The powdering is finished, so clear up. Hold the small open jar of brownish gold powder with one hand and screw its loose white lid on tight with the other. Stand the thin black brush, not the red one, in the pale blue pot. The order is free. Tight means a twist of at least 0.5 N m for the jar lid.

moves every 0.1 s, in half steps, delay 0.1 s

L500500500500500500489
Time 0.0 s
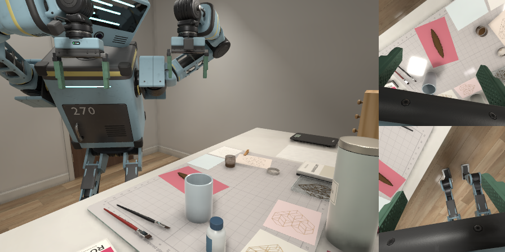C512 R427508402500600499401500489110e353471408 L499500443499600500599501511110e531462512

L499504496500498500500
L496510487500496500486
L491520472500492500500
L488530459500486500489
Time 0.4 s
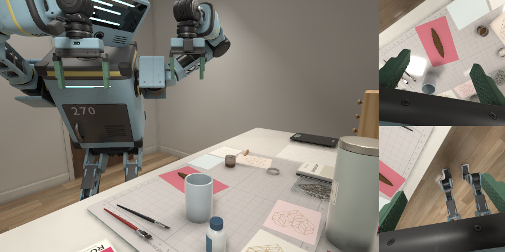C512 R428508402500600499401500489110e353471408 L498502440499600500599501514089e530460510

L482542444500482500500
L479552431500478500490
L477560420500474500500
L473562415498472502489
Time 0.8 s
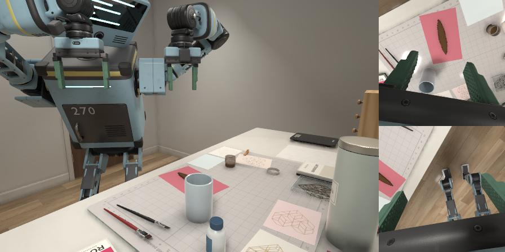C512 R427508402500600499401500489110e353471408 L494513426500600501596500530068e526452496

L474564414498472502500
L474564414498472500490e485500397
L474564414498472500500e500528394
L476564412498472502489e495536397
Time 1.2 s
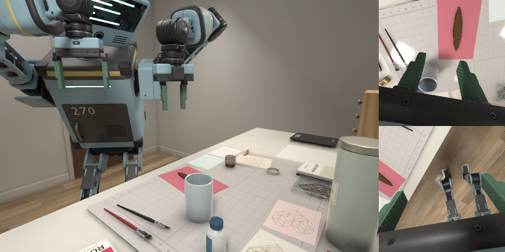C512 R427508402500600499401500489110e353471408 L488527407500600501588500548047e522451474

L476564412498472500500e491540400
L474562412498472500494e490550402
L476564412498472500500e489560408
L478566414498472500500e486566414
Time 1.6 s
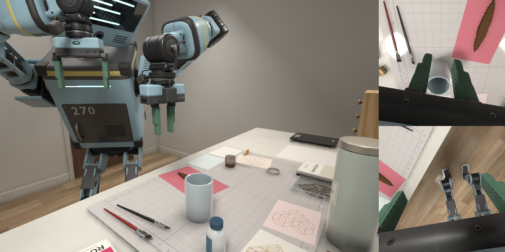C512 R427508402500600499401500489110e353471408 L482542389500600501576499565030e519461453

L479566421498472500500e487576420
L480566425498474500500e487578430
L482572435498478502500e489584441
L484572444498480500500e489580453
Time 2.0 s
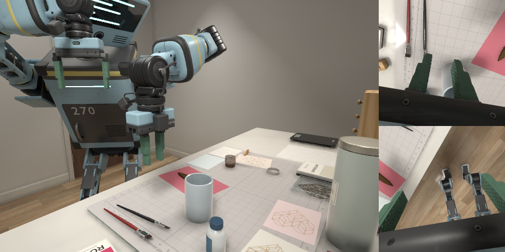C512 R427508402500600499401500489110e353471408 L477557373500600501563499578030e515478437

L490568455498484500500e487568463
L492556466498488500500e486546475
L496542479498490500500
L497528485498494500500
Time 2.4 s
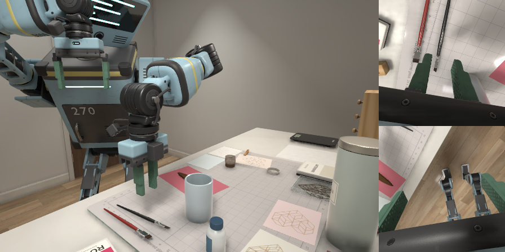C512 R427508402500600499401500489110e353471408 L475569366500600501555499584030e512489430

L498518491
hold
L500500500500498500500
hold
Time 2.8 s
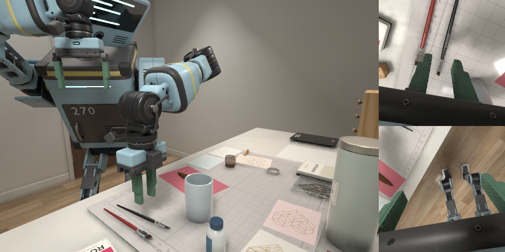C512 R427508402500600500401500489110e353471408 L475572365500600500553500585030e511490429

L502500500500500500491
L502508500
L502520502500500500494
L501538504
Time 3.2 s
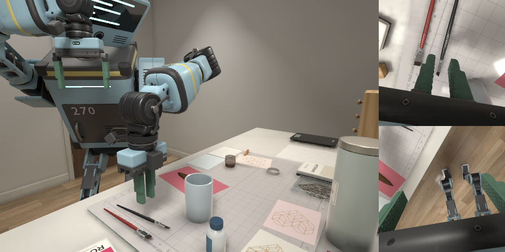C512 R427508402500600500401500489110e353471408 L475574365500600500553500585020e511491429

L503554507500498500500
L503556505
L502548502
L500532500
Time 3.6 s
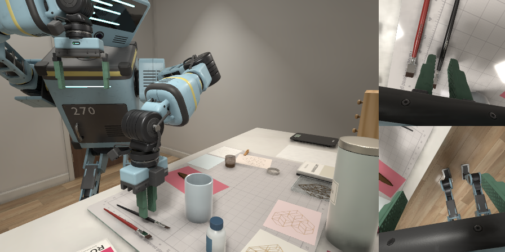C512 R428508402500600500401500489110e353471408 L476585367500600500553500585020e511496428

L500518500
L500508500
hold
hold
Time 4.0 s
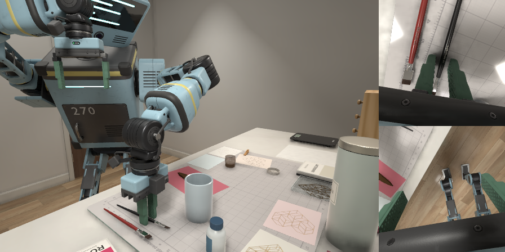C512 R427508402500600500401500489110e353471408 L476587367500600500553500585020e510497427

L500500500500500500497
L500500500500500500496
hold
L500500500500500500497
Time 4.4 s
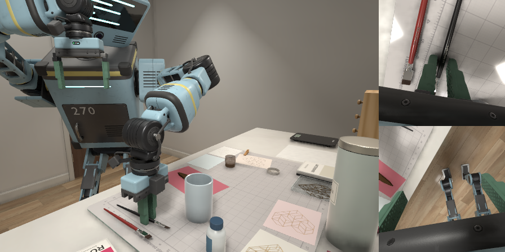C512 R427508402500600500401500489110e353471408 L476587367500600500553500585016e510497427

hold
L500500500500500500497
hold
L500500500500500500497
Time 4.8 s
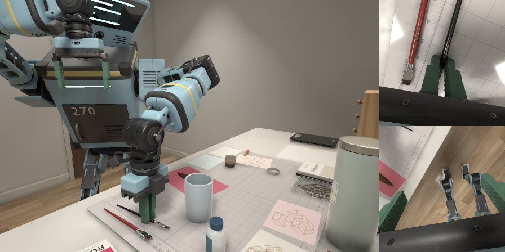C512 R427508402500600500401500489110e353471408 L476587367500600500553500585009e510497427

hold
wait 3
L500492500
L500482500
L504470501496500497500
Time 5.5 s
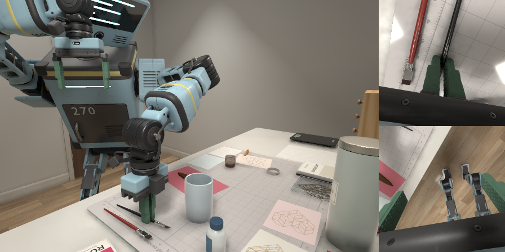C512 R427508402500600500401500489110e353471408 L476586367500600500553500585007e510496427

L508460500495502493500
L515446499492502488500
L521434496489502486500e517470519
L529430495484504479500e523472527
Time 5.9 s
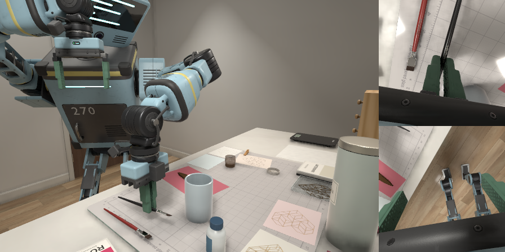C512 R427508402500600500401500489110e353471408 L478576366506600495554501584007e513489431

L536428495481506474500e521466528
L538426493477506471500
L540428495477504471500
L542426496477504469500
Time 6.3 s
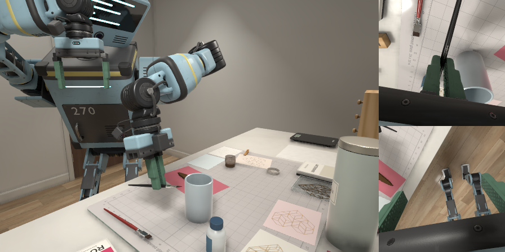C512 R427508402500600500401500489110e353471408 L486561365524595480558503582007e516481436

L542426494477506469500
L542432494477506469500
L542440494477506471500
L546448495477506471500
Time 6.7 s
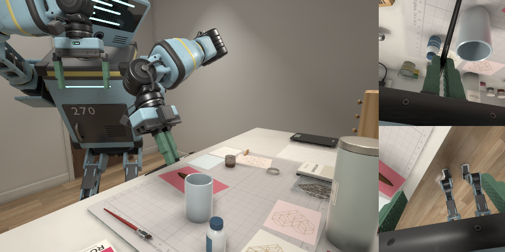C512 R427508402500600500401500489110e353471408 L495545364543582463562503579007e518473442

L550456495477504469500
L552464496477504469500
L552470496477506471500
L552474496477506471500
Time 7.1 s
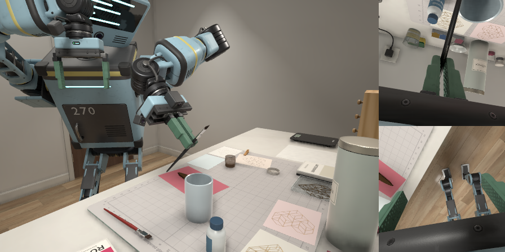C512 R427508402500600500401500489110e353471408 L506536362557563448566503575007e521471447

L548474495479504472500
L541478498480504476500
L533482498483504481500
L525488499489502486500
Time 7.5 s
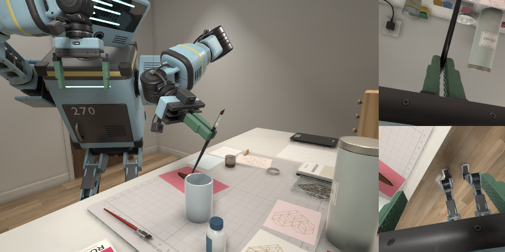C512 R427508402500600500401500489110e353471408 L515531362565543437569501572007e524472450

L516490499494502491500
L506496499497500495500
L502498498498500498500
hold
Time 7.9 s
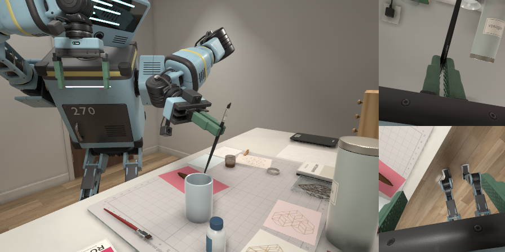C512 R427508402500600500401500489110e353471408 L518530361567536435570500572007e525472451

L500500500
L498502502
L497510504
L495524505
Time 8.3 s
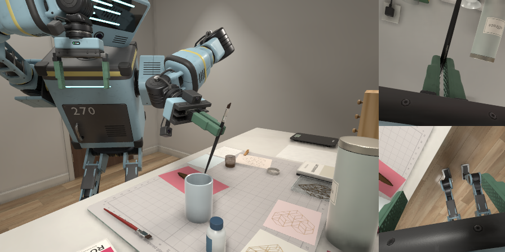C512 R427508402500600500401500489110e353471408 L518530362567536435570500572007e525473450

L491542506
L486558510
L485568513
L485570515
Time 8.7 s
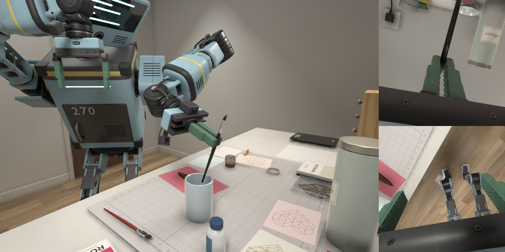C512 R427508402500600500401500489110e353471408 L516540363567536435570500572007e523477446

L485566513
L486558511e500546480
L490546510e510548492
L494536509
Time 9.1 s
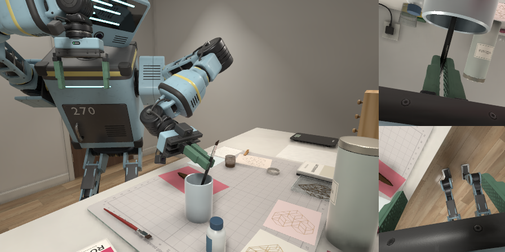C512 R427508402500600499401500489110e353471408 L513554367567536435570500572007e523486442

L495522505
L495512503
L498506502
hold
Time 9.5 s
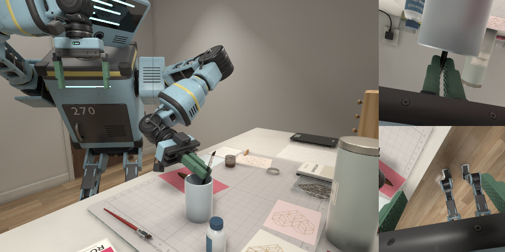C512 R427508402500600500401500489110e353471408 L512558368567536435570500572007e523489440

hold
hold
L500500500500500500515
hold
L500500500
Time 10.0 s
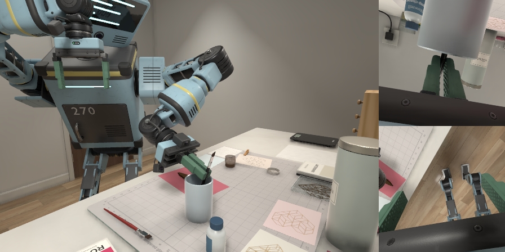C512 R427508402500600500401500489110e353471408 L512558368567536435570500572010e523489440

hold
L498498502
L493494507
L487488514500500500503
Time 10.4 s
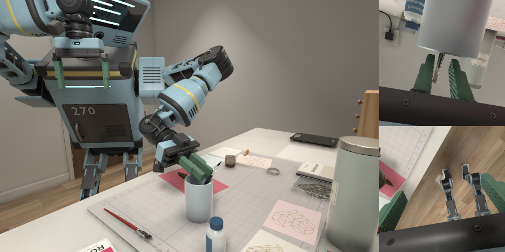C512 R427508402500600500401500489110e353471408 L511558368567536435570500572022e523488440

L485482524500500502500
L490482533503498505509
L500486543506496509500
L519492550510496514514
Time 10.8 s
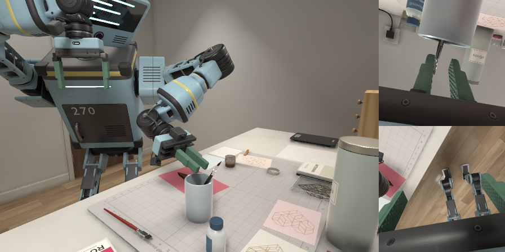C512 R427508402500600500401500489110e353471408 L509554374566539436569500572022e526486445

L538502556513494519500
L558512560516492523506
L570518562519492528500
L577522564521492530506
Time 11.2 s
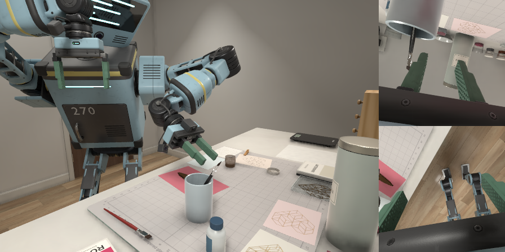C512 R427508402500600500401500489110e353471408 L519555386562555444565503576042e538488465

L579522564521492530500
L577524564521492528505
L575524563521492528500
L577522566521490530506
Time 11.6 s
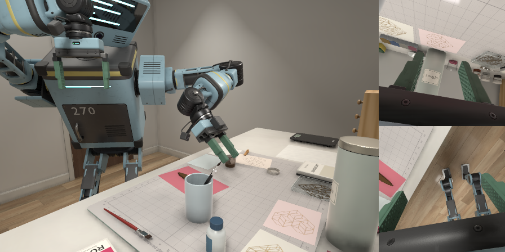C512 R427508402500600500401500489110e353471408 L536559400551575458560505580053e545503492

L577522566521490530500
L575522565521492528505
L575520563521492528500
L575520563521492528500
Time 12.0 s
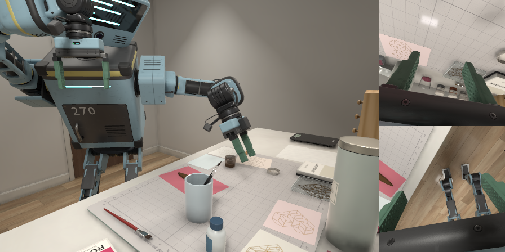C512 R427508402500600500401500489110e353471408 L552564414535590473553505585064e543519506

L575518563521492528500e494514519
L572518563521492528500e498500508
L564518557519492528500e503490496
L556518547517492526503e504488489
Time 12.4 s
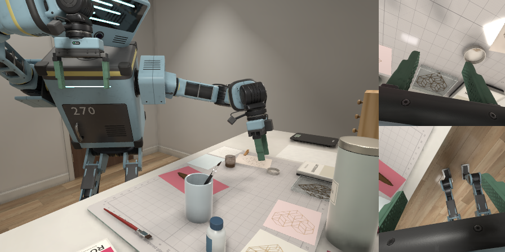C512 R427508402500600499401500489110e353471408 L568568427515598488546503589064e542521509

L545514539515492519500e505486487
L533510529511494514500
L521508518508496510500
L510504510505498505500
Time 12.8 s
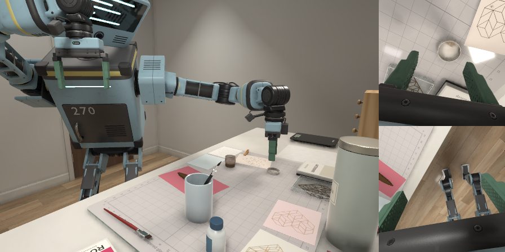C512 R428508402500600499401500489110e353471408 L577570435501600499541501591067e543518506

L503502505
hold
hold
L502512500
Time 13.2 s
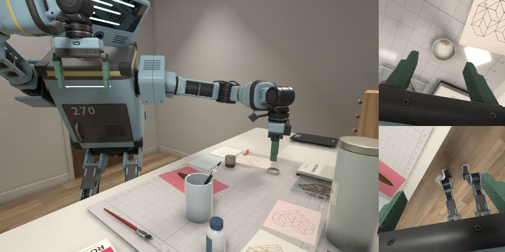C512 R427508402500600500401500489110e353471408 L578571436500600500541500591067e543517505

L504524501
L504540503
L504552503
L502552502
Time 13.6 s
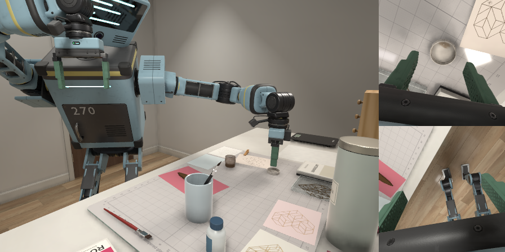C512 R427508402500600500401500489110e353471408 L579579437500600500541500591067e543518505

L502544500
L500530500
L500516500
L500506500
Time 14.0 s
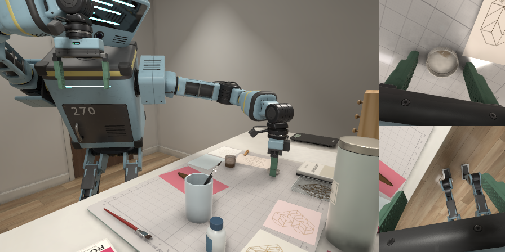C512 R427508402500600500401500489110e353471408 L579586437500600500541500591067e543517504

hold
hold
L500500500500500502460
L500500500500500502460
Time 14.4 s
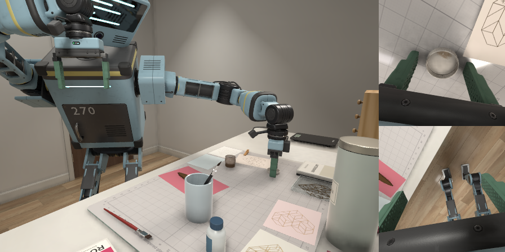C512 R427508402500600500401500489110e353471408 L579586437500600500541500591058e544517504

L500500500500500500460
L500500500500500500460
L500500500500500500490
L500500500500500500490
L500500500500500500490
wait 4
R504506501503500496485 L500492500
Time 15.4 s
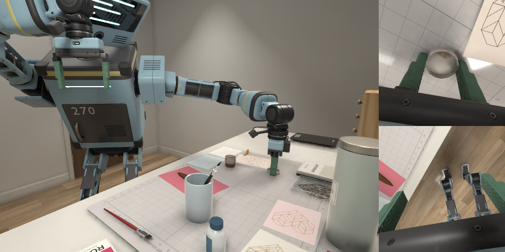C512 R427508402500600500401500489110e353471408 L579586437500600500541500591044e544517504

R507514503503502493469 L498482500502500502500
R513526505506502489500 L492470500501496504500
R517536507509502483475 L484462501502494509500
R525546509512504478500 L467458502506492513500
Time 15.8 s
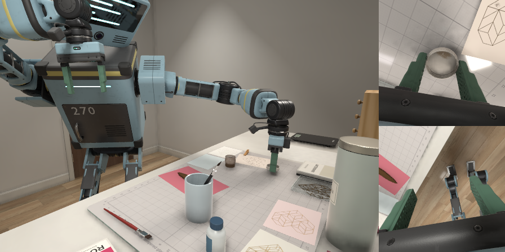C512 R430513403508600504401508491064e351476405 L577580437496600501539501592045e543518505

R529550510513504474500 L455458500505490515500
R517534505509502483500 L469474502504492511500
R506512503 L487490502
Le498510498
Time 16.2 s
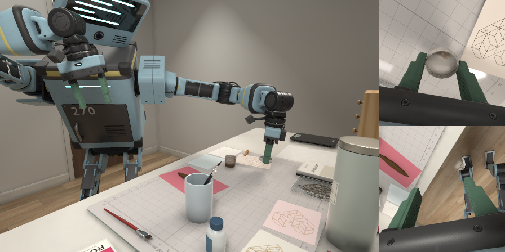C512 R434520405520597510402521493063e348483402 L571574437489599503534501594045e543518505

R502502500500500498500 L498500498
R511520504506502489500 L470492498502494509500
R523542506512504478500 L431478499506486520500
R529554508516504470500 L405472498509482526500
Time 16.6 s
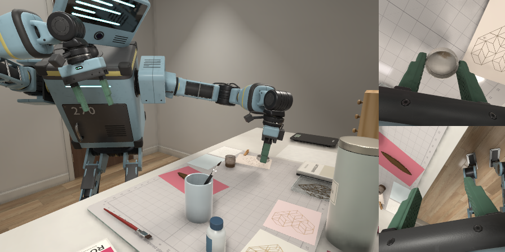C512 R437524405528595514404529496063e346489401 L564572437482598504529501596044e543520505

R531552510518504469500 L397472497508482530500
R529546508519504467500 L393474496508482530500
R529542508517504467500 L393474494510480531500
R526540503516506468500 L394474490510480532500
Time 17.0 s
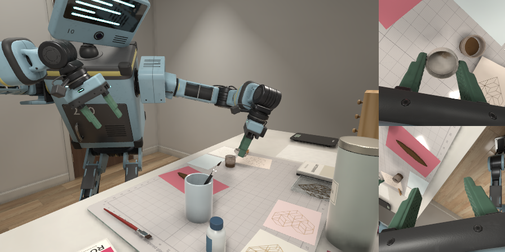C512 R443535407550583525414551503063e340505399 L542566436461592506514499599044e542523506

R524538503516504468500 L397474486508480532500e500502500
R522534500516504468500e477568506 L399472485508480530500
R518528499518504469500 L399472483508480530500
R515524497518506469500 L400474479508480532500
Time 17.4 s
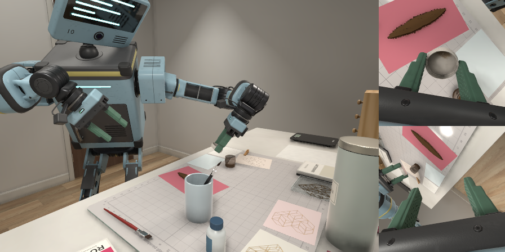C512 R448542408568566532428568514063e335520400 L520561432441581504500494600044e542524506

R513524494516504468500 L403478477508480532500
R511522494516504468500 L407478474510478532500
R510520492518504469500 L410480473508478530500e498512491
R504518489518504469500 L412480471508480530500e498514491
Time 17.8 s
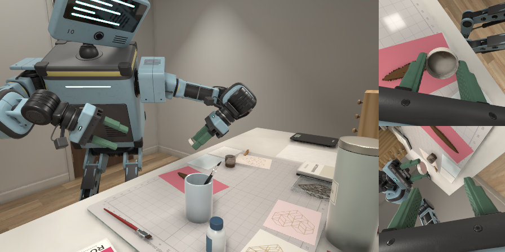C512 R450547407582544537446580525063e332537405 L500556427424565499487486598044e542525505

R501516486516506468500 L414482469508480532500e500506490
R497514483516506468500 L419486466508478532500e501502486
R493514482516504468500 L422488463508478530500e499508484
R490512480516504468500 L424490461508478530500e497516481
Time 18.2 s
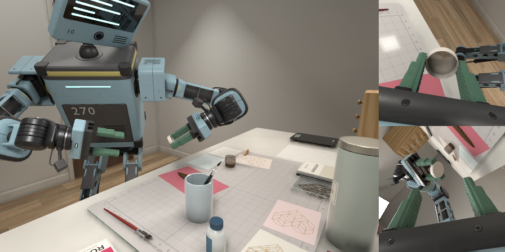C512 R450550403591518538467587537063e330552413 L482553420413548490476475594044e542526501

R488510479516504470500 L428492460508480532500e493532482
R487510483515504474500 L433494459508480532500e485550481
R490506486512504478500 L437494457508478530500e479560482
R494506489509502485500 L443498457509478528500
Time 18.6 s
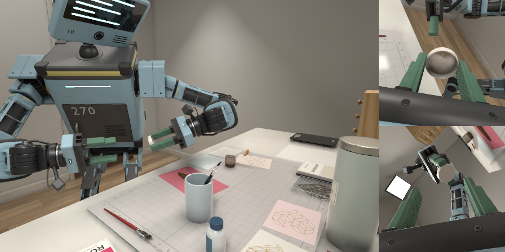C512 R447552400593496536485587547063e332563422 L468552412406528479469463588044e539535497

R495504493506502491500 L447500457509480528500
L454500463507482526500
R500502500500500498500 L465502471506486522500
L476502479503490515500
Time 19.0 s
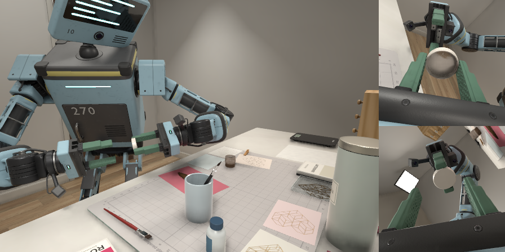C512 R447553399593491535489586549063e333565424 L458552404406512468466452581044e534547494

R500500500 L485502485502492509500
L491500492
L496500497
hold
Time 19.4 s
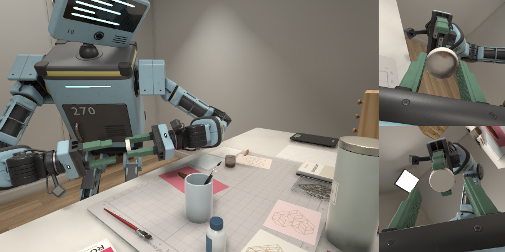C512 R447553399593491535489586549063e333565424 L455552402407509465465450580044e532549493

hold
R506498503
R513494509
R521492516
R527492519
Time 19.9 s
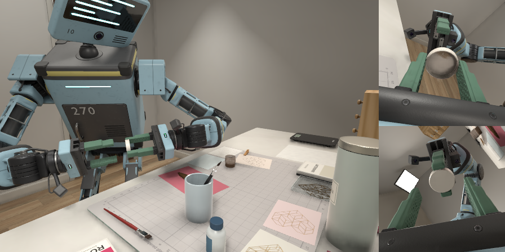C512 R448552400593491535489586549063e334565424 L456552402407509465465450580044e532549493

R528494515
R524494513
R517498507
R511500504
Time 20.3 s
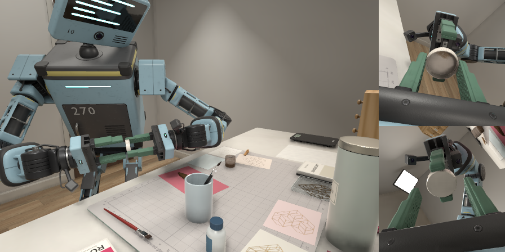C512 R454551403593491535489586549063e338565424 L456552402407509465465450580044e532549493

hold
hold
hold
R502500500
R506498503
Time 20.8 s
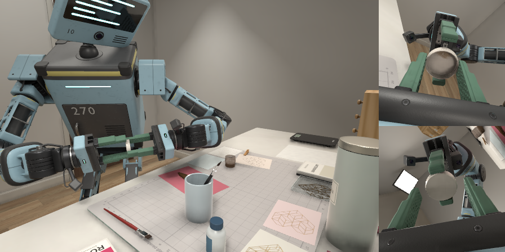C512 R455551403593491535489586549063e338565424 L456552402407509465465450580044e532549493

hold
R502500500
hold
hold
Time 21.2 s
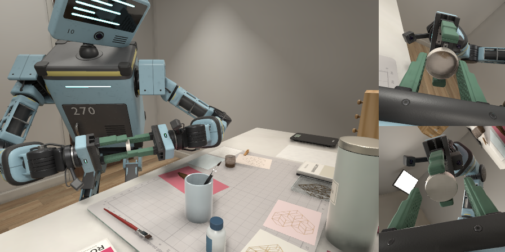C512 R456551404593491535489586549063e339565424 L456552402407509465465450580044e532549493

R500500500500500500460
R500500500500500500460
R500500500500500500460
R500500500500500500460
R500500500500500500490
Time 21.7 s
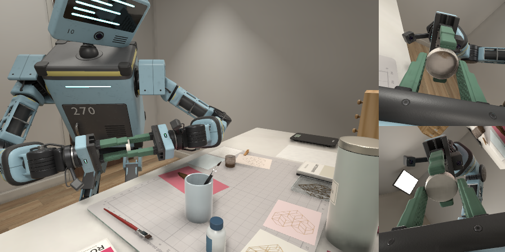C512 R456551404593491535489586549045e339565424 L456552402407509465465450580044e532549493

R500500500500500500490
R500500500500500500490
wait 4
L500500500500500502516
hold
L500500500500500500500
hold
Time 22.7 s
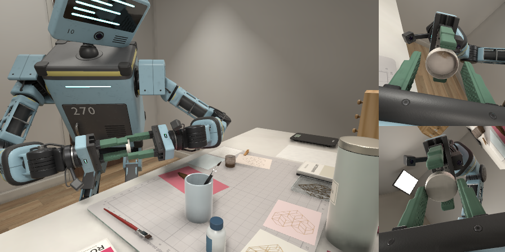C512 R456551404593491535489586549045e339565424 L456552402407509465466450580060e532550493

L504500501
L509498504
L521498508500498500504
L534500513500496498500
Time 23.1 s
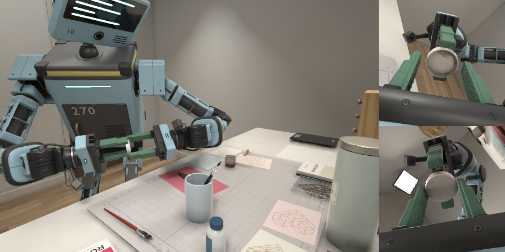C512 R456551404593491535489586549045e339565424 L458552403407509464465450579061e533548495

R500500502 L552502518499490494505
R501502506496498501500 L567502523498486491500
R500504512491494504500 L576504529498482489500e506470573
R501506516488490508500 L579506532499478485500e490490582
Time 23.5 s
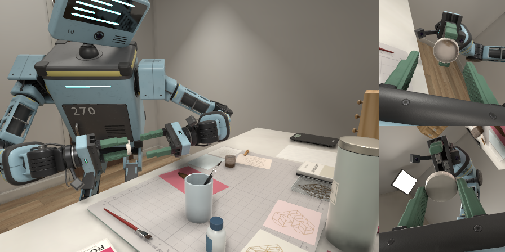C512 R456551405593494537487588546045e339564423 L471552407412514456454454576066e536542507

R502510521484488509500 L583508534499476484500
R503512527480486510500 L589510537497472483500
R502514533475484514500 L593510544497470483500
R500516535473482515500 L594512551497470481500
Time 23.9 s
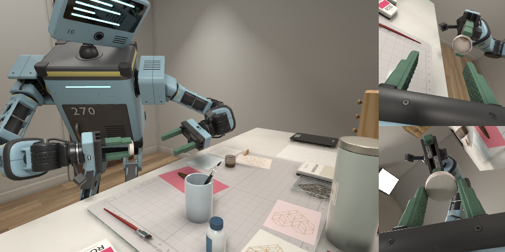C512 R456553409589505545478591534045e339561420 L487554414422522441438461568066e532541521

R498516534471480515500 L591516554497470481500
R498518530471480515500 L587518557499472484500
R497518526471480515500 L586520559499472484500
R494518523470480517500 L584522563497472481500
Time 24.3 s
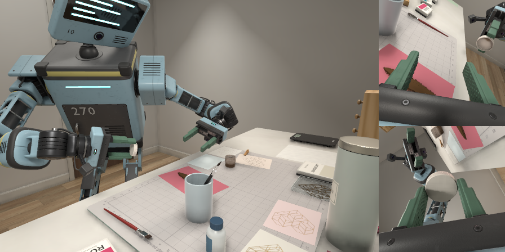C512 R456557417579527555463593507045e341553414 L509557428442532425418472551066e518542543

R490516519470480517500 L579522566497472481500
R488516512471480515500e511456476 L576524572497472483500
R486516510473480515500 L574526573497472483500
R486516508473480515500 L569526574499474484500
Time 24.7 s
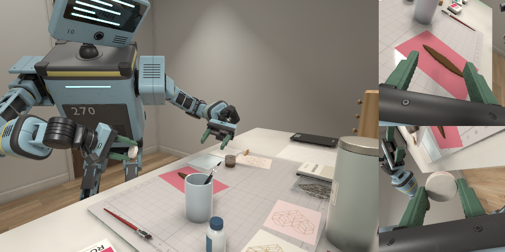C512 R453561420566548557454586481045e343544409 L526562444464536414407486533066e504543556

R487516506471480515500 L565526574499474485500
R486512499471480515500 L557528566497476485500
R483510495470480517500 L545530553498480487500
R482508488470480517500 L535528539500484492500
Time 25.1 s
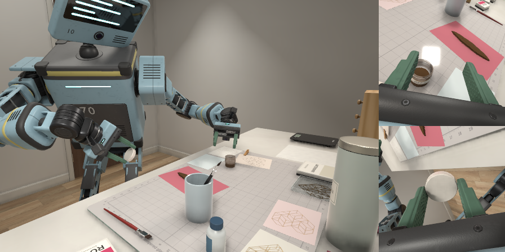C512 R450564420551567554449574456045e346536405 L538568458483538409401497517066e491545561

R483506484471480515500 L525524527499490494500
R481504482473480515500 L514518513499494496500
R481502480473480515500 L504512501
R482500478470480517500 L500506498
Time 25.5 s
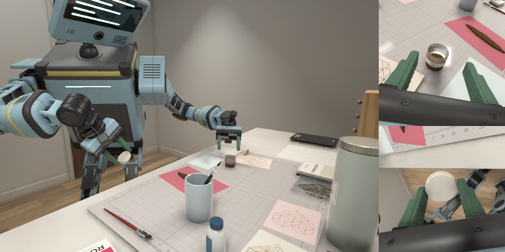C512 R446565416535582544450557435045e350527403 L542572462489538408401500511066e488547561

R483498474470480517500
R483492472471480515500
R484488468471480515500
R486484465471480515500
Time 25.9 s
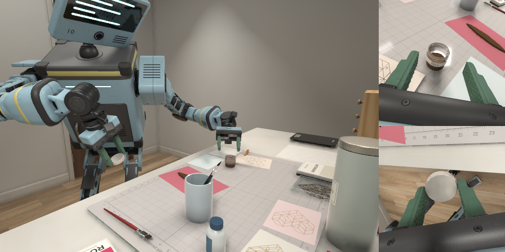C512 R442563410519594529456535417045e355517402 L542572462489538408401500511066e488547561

R487484463471480515500
R487482461471482515500
R489482463473482513500
R490484468477484512500
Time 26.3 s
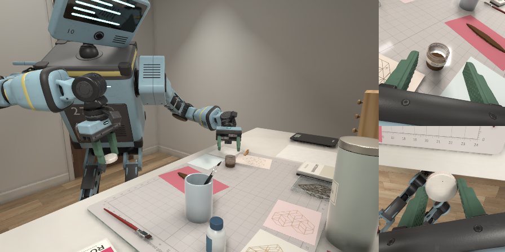C512 R439559402506599510466512407045e359508402 L542572462489538408401500512066e488547561

R491486474482488509500
R495490483488492508500
R498494489493494505500
R499498496496498501500
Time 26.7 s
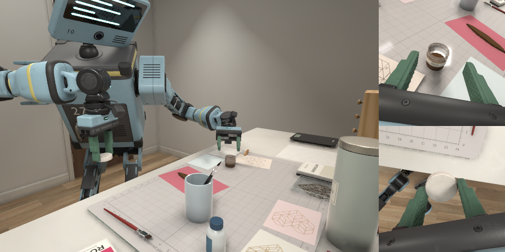C512 R438557398500600501473501404045e361504402 L542572462489538408401500512066e488547561

hold
hold
hold
L501508494
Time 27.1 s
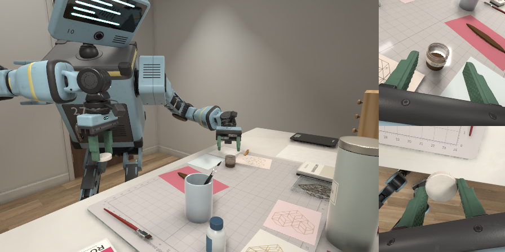C512 R438557398500600500473500404045e361504402 L542572462489538408401500512066e488547561

L501518486
L503532476
L504542468
L502540466
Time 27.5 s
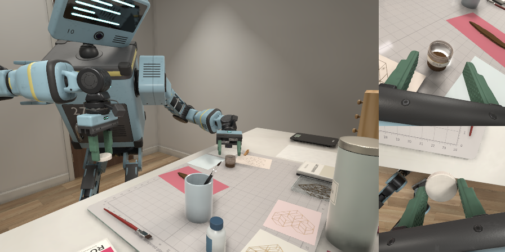C512 R438557398500600500473500404045e361504402 L542578457489538408401500512066e490551558

L500530469
L497520473
L498514477
L499508482
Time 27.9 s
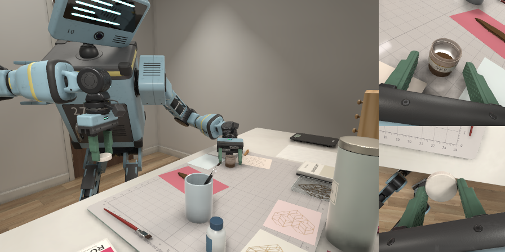C512 R438557398500600500472500404045e361504402 L542583451489538408401500512066e493554555

L498506487
hold
hold
L500500500500500500460
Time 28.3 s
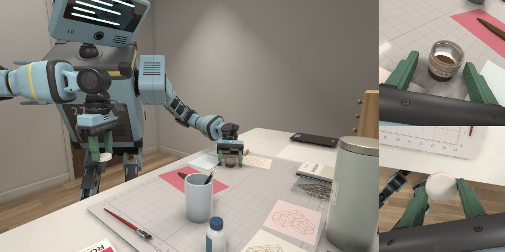C512 R438557398500600500472500404045e361504402 L542584450489538408401500511066e493554554

L500500500500500500460
L500500500500500500460
L500500500500500500460
L500500500500500500490
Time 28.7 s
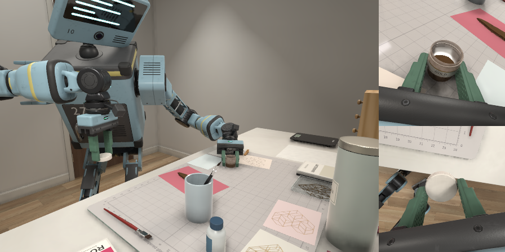C512 R438557398500600500472500404045e361504402 L542584450489538408401500511040e493554554

L500500500500500500490
L500500500500500500490
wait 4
L500492500
L498484500
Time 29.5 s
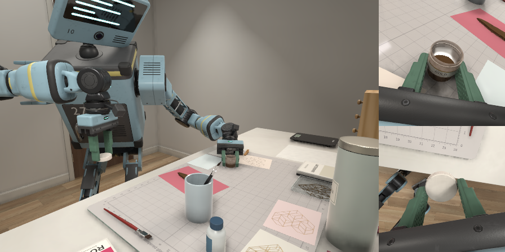C512 R438557398500600500472500404045e361504402 L542584450489538408401500511040e493554554

L493476493500502500500
L489470484500504500500
L477466471500508500500
L465466459500512500500
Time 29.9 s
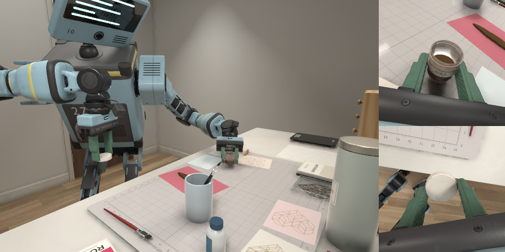C512 R438557398500600500472500404045e361504402 L540578447488538409401500513040e496552555

L450470444500518500500
L439476433500522500500
L430480428500522500500
L424482428500522500500
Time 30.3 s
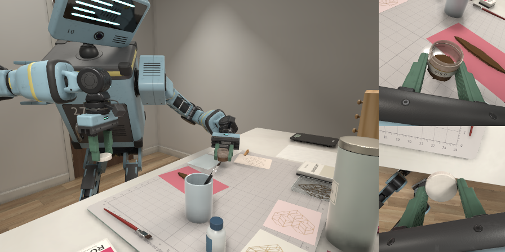C512 R438557398500600500472500404045e361504402 L529573434475538411404500527040e506550549

L417484431500524498500
L417488435498524498500
L412492440498524500500e555490447
L409494444500522500500e554488443
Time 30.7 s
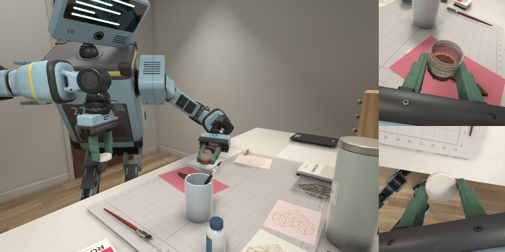C512 R438557398500600500472500404045e361504402 L511570419460538417410501543040e518548539

L406496447500522500500e551490436
L405498451500522500500e548490430
L403500455500524500500e545492423
L400502458500524500500e539494416
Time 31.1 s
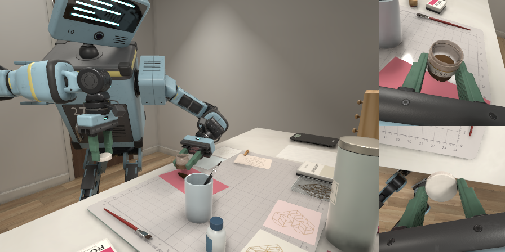C512 R438557398500600500472500404045e361504402 L490570408446538425419500558040e528546523

L399504462500522500500e529500414
L396504468500522500500e515512413
L395506474500524500500e498532416
L394506478500524500500e481550421
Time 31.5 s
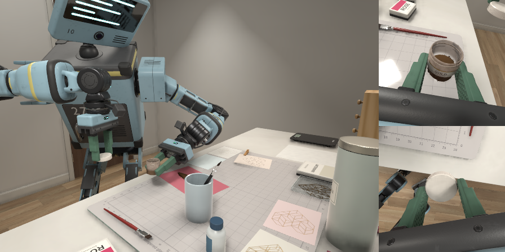C512 R438557398500600500473500404045e361504402 L468571400435538435430500571040e532549505

L396506482500524500500
L401504487500522500500
L414502492500520500500
L430500495500516500500
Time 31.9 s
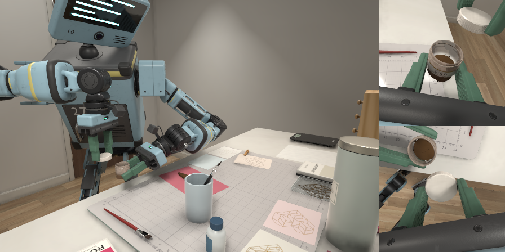C512 R438557398500600500472500404045e361504402 L446572397424538447442500582040e524560491

L449500498500512500500
L467500500
L485500501500504500500
L496500499
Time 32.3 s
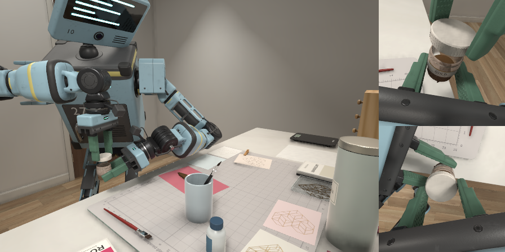C512 R438557398500600500472500404045e361504402 L436572397421538453449500586040e520564486

hold
hold
R496504499
R494510499
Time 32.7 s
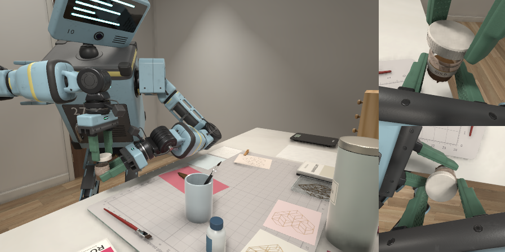C512 R438557398500600500473500404045e360504402 L436572396420538453449500586040e520564485

R493516497
R494520499
R496520499
R498518500
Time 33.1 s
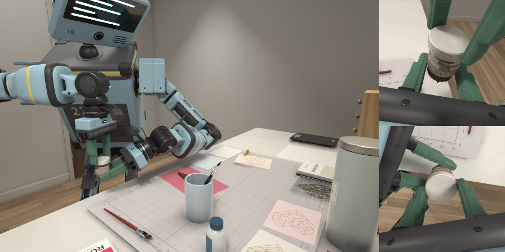C512 R436561397500600500472500404045e359506402 L436572396420538453449500586040e520564486

R500512500
R500508500
hold
hold
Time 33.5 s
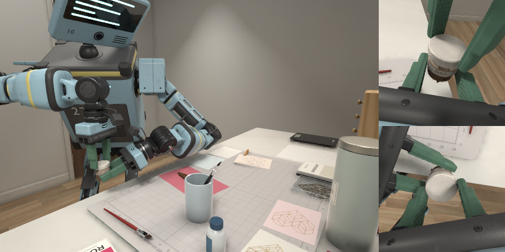C512 R436563397500600500473500404045e359507402 L436573396421539453449500586040e520564486

hold
hold
hold
R500502502502524500500
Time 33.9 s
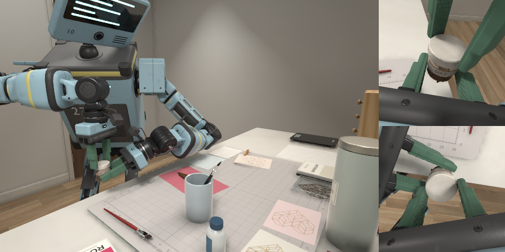C512 R436563397500600500473500404045e359507402 L436573396421539453449500586040e520564485

R500502502502552500500
R502502502502580500500
R502502502500598500500
R502502500500608500500
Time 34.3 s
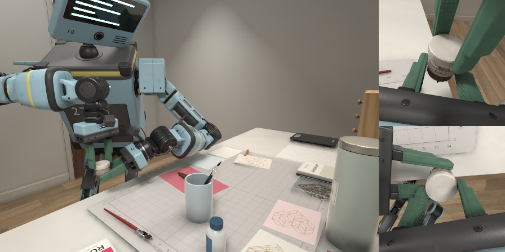C512 R436563397500600500434500425045e359507402 L436572396420539453449500586040e520564486

R502502500500610500500
R502504500500610502500e506496501
R502504500500610502500
R502502498500610502500
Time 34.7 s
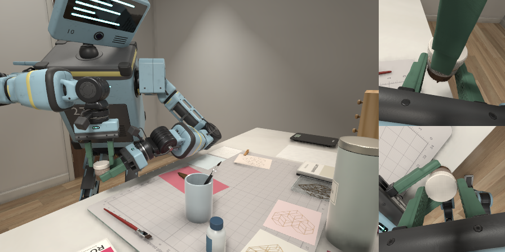C512 R437563398500600501400500495045e359507402 L436573396420538453449500586040e520564486

R500502498500610502500
R500502498500610502500
R500504498500610502500
R500502498500610502500
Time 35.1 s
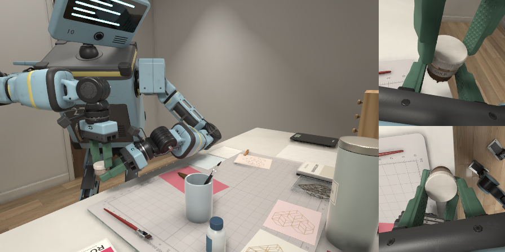C512 R437563397501600500428500569045e360507402 L436572396420538453449500586040e520564485

R500502498502610502500
R498502498502608502500
R498502498502608502500
R498502498502608502500
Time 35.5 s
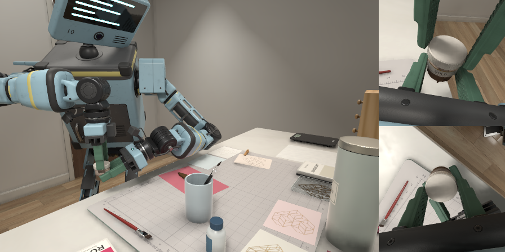C512 R437563397501600500500500600045e360508402 L436572396420538453449499586040e520564485

R498502498502608502500
R498502500500610502500
R498502500500610502500
R498502500502608502500
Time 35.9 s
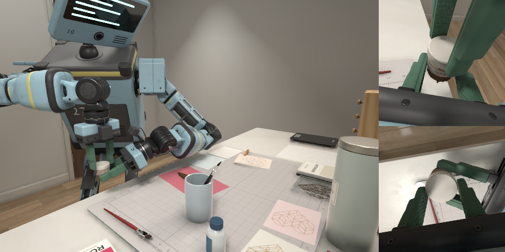C512 R437563397501600500573499569045e359509402 L436572396420538453450500586040e520564486

R498502500502608502500
R496502499502608502500
R496502501502608502500
R496502501501608504500
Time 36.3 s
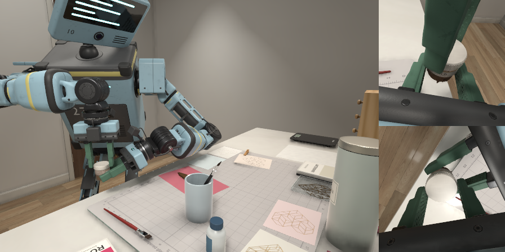C512 R437563396501600500600499495045e359509402 L436572396420538453449500586040e520564485

R498502502501608504500
R498502502502610502500 L502500500
R498502502502606502500
R498502502504588503500
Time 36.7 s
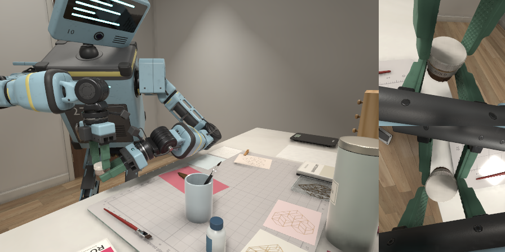C512 R437564397501600499566499425045e359510402 L436572396420538453449499586040e520564485

R498502502504566503500
R498500502502538502500
hold
R500500500
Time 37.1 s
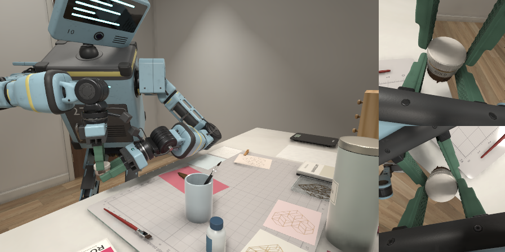C512 R436564397501600499531499405045e359511402 L436572397420538454449499586040e520564485

hold
R500502500502500502510
R498502500502500502508
hold
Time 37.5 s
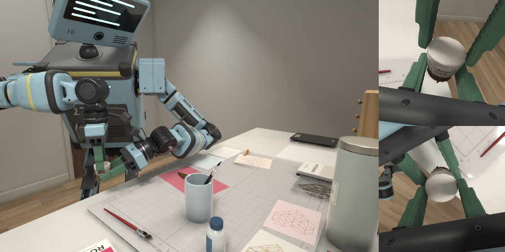C512 R436564397500600499531499405054e359511402 L436572396420538453449500586040e520564486

hold
R502498502500498500500
R502498500500482500500
R500498500500462500500
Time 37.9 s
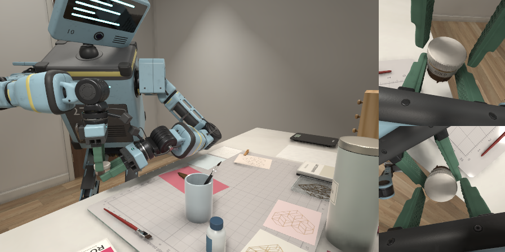C512 R436564397500600500533500405053e359510402 L436572396420538453449500586040e520564486

R500500500500442500500
R500500498500428500500
R502500498500422500500
R502500500500424500500
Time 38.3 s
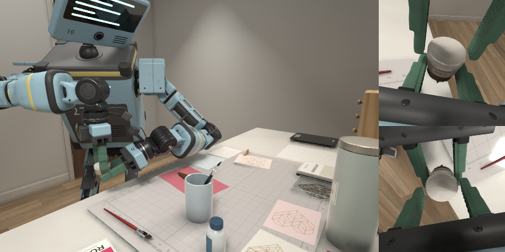C512 R436564397500600500571500429053e359510402 L436572396420538453449500586040e520564486

R500500500500436500500
R500500500500452498500
R500502500500472498500
R500502500500490500500
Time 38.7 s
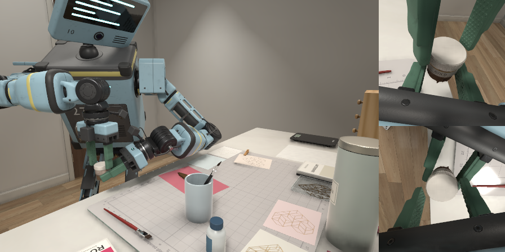C512 R437564397500600500594500465053e359510402 L436572396420538453449500586040e520564486

hold
R500500500500502500460
R500500500500502500460
R500500500500500500460
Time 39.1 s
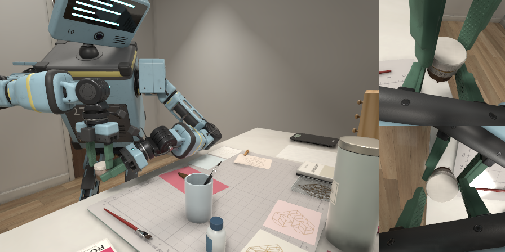C512 R437564397500600500594500467045e359510402 L436572397420538453449500586040e520564486

R500500500500500500490
R500500500500504500490
R498500500500520500490
R498500500500540500500
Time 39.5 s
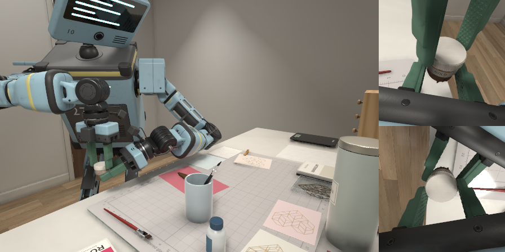C512 R437564397500600500593500464045e359510402 L436572397420538453449500586040e520564486

R498500502500562502500
R498500502502576502500
R498500500502570500500
R498500500500556500500 L502500498500494500500
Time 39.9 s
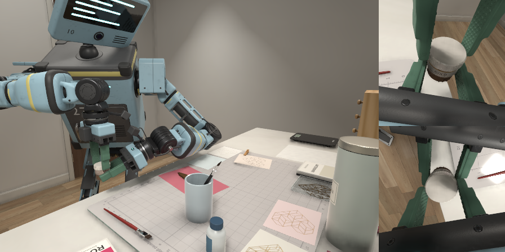C512 R436564397500600500569500427045e359511402 L436572397419538455451500587040e521564485

R500500500500534502500
R500500500500516502500 L502500498
R500500498 L502500498500492500500
R498500498500508500500
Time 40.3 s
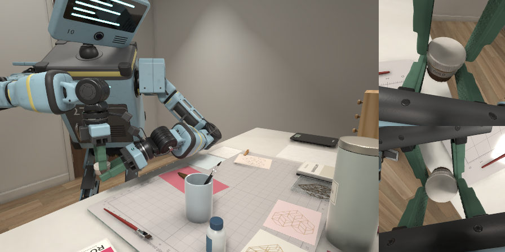C512 R436564397500600500555500417045e359511402 L436572397419538455451500587040e520564485

hold
hold
R500500498500506500517
hold
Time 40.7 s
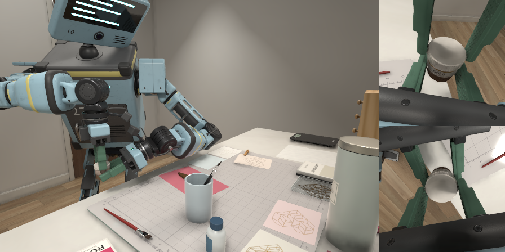C512 R436564397500600500555500416046e359511402 L436572397420538454450500587040e520564486

hold
L500500500
hold
R500492502 L500500500500502500500
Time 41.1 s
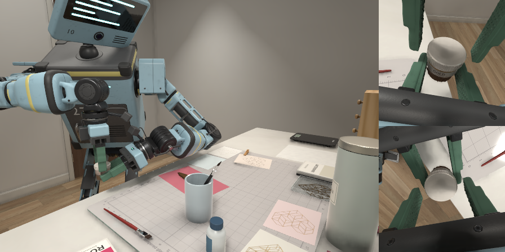C512 R436564397500600500553500415062e359511402 L436572397421538452448500585040e520564486

R500484502 L502500500
R495472503500498500500 L511500498500500500500
R486464508500494500500 L523500496500496500500
R471458515500490500500 L542498496500492500500
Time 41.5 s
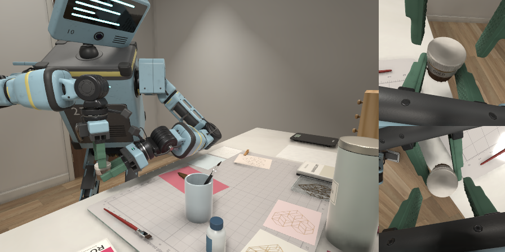C512 R436559397500600500554500416062e358508401 L438572396421538452448500585040e521563487

R455460522500484500500 L560496495500488500500
R439466533500476500500 L580496495500482500500
R428472537500472502500 L594496498500480500500
R430478537500474502500 L601494503500478500500
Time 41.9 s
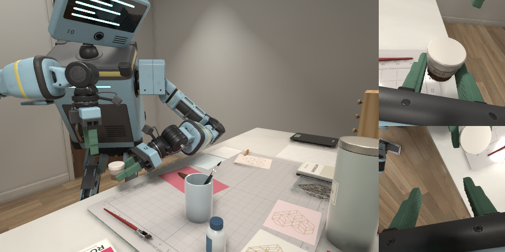C512 R425551403501600500565499424062e346505399 L453572395427538444439500579040e528556496

R439482533500478500500 L607494506500478500500
R457488524502484500500 L608494512500478500500
R473494515502488502500 L608494519500476500500
R488498508 L605494528500476500500
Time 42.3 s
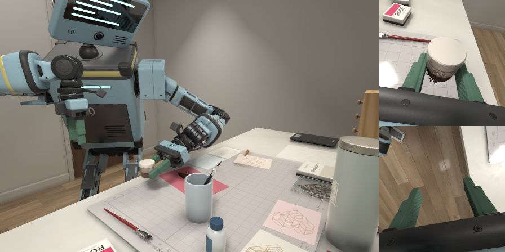C512 R413548409500600500575499434062e337504399 L476570397437538433427500568040e533545509

R496498501 L605496534500476500500
L602498540500476500500
L599500545500478500500
L596502553500478500500
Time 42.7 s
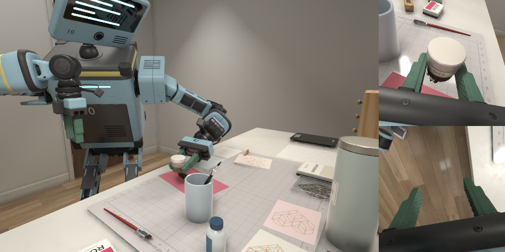C512 R412548409500600500576500435062e337504399 L498569405450539423416500555040e528545526

L593504558500476502500
L588506564500476502500
L583510569500476500500
L579514574500476500500
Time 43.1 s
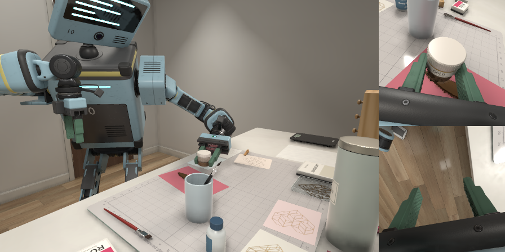C512 R412548409500600500576500435062e337504399 L517569418463538415408500540040e517547541

L572516579500478500500
L566516582500478500500
L561518583500478500500
L551524573500480502500
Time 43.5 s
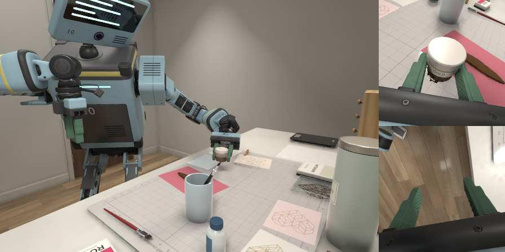C512 R412548409500600500576500435062e337504399 L533572435479538410403500523040e503549552

L539532562500484502500
L530536546500488500500
L518536532500492500500
L509532516
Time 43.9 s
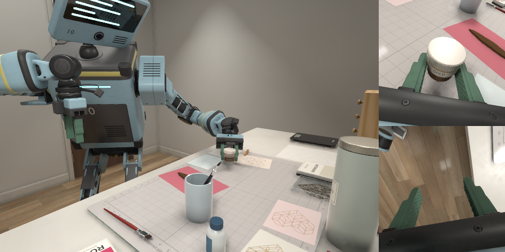C512 R412548409500600500576500435062e337504399 L541578448488538408401500513040e495552555

L503528507502498500500
L502520502
L500510500
L500504498
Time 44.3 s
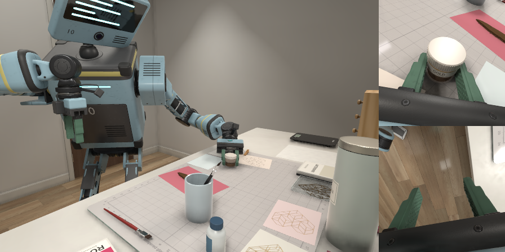C512 R412548409500600500576500435062e337504399 L542584450490539408401500511040e494553555

hold
L500500500
hold
L500500500498500500522
hold
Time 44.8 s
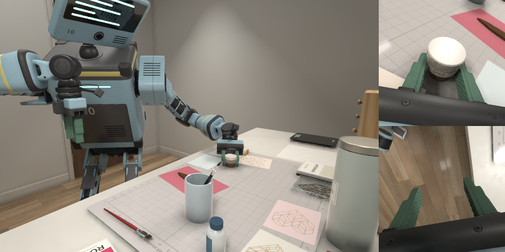C512 R412548409500600500576500435062e337504399 L542584450490539408401500511040e494554554

L500500500500500500500
hold
L500498500
L501492504
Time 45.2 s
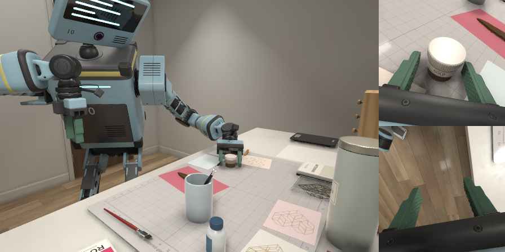C512 R412548409500600500576500435062e337504399 L542584450490538408401500511062e494554554

L500482510
L501468516
L501452525
L504434533
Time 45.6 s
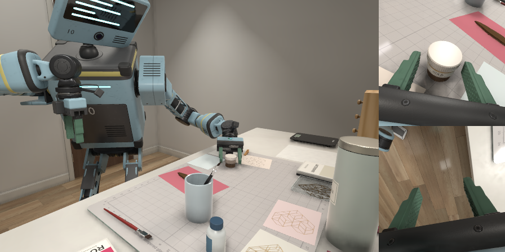C512 R412548409500600500576500435062e337504399 L542579452490538408401500511062e493550557

L505422540
L505422540
L503428535
L503444527500500500500
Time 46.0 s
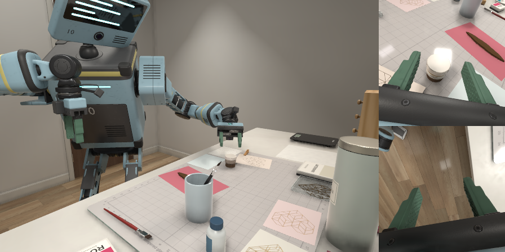C512 R412548409500600500576500435062e337504399 L543562460490538408401500511062e491542563

L503462519
L500482508
L500494502
hold
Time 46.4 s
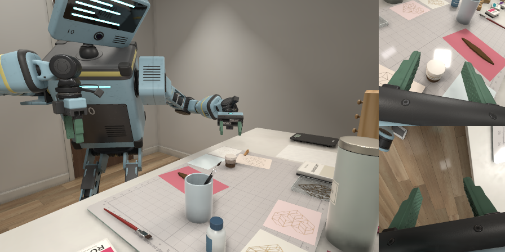C512 R412548409500600500576500435062e337504399 L543555463490538408401500511062e491540565

hold
hold
hold
hold
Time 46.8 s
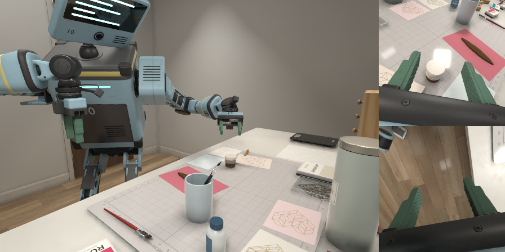C512 R412548409500600500576500435062e337504399 L543555463490538408401500511062e491540565

hold
hold
hold
hold
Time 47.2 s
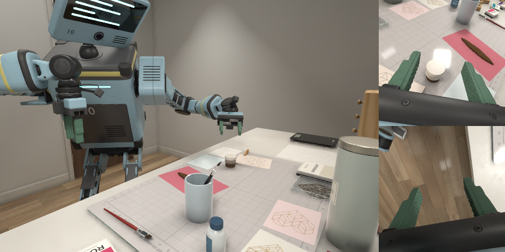C512 R412548409500600500576500435062e337504399 L543555463490538408401500511062e491540565

done
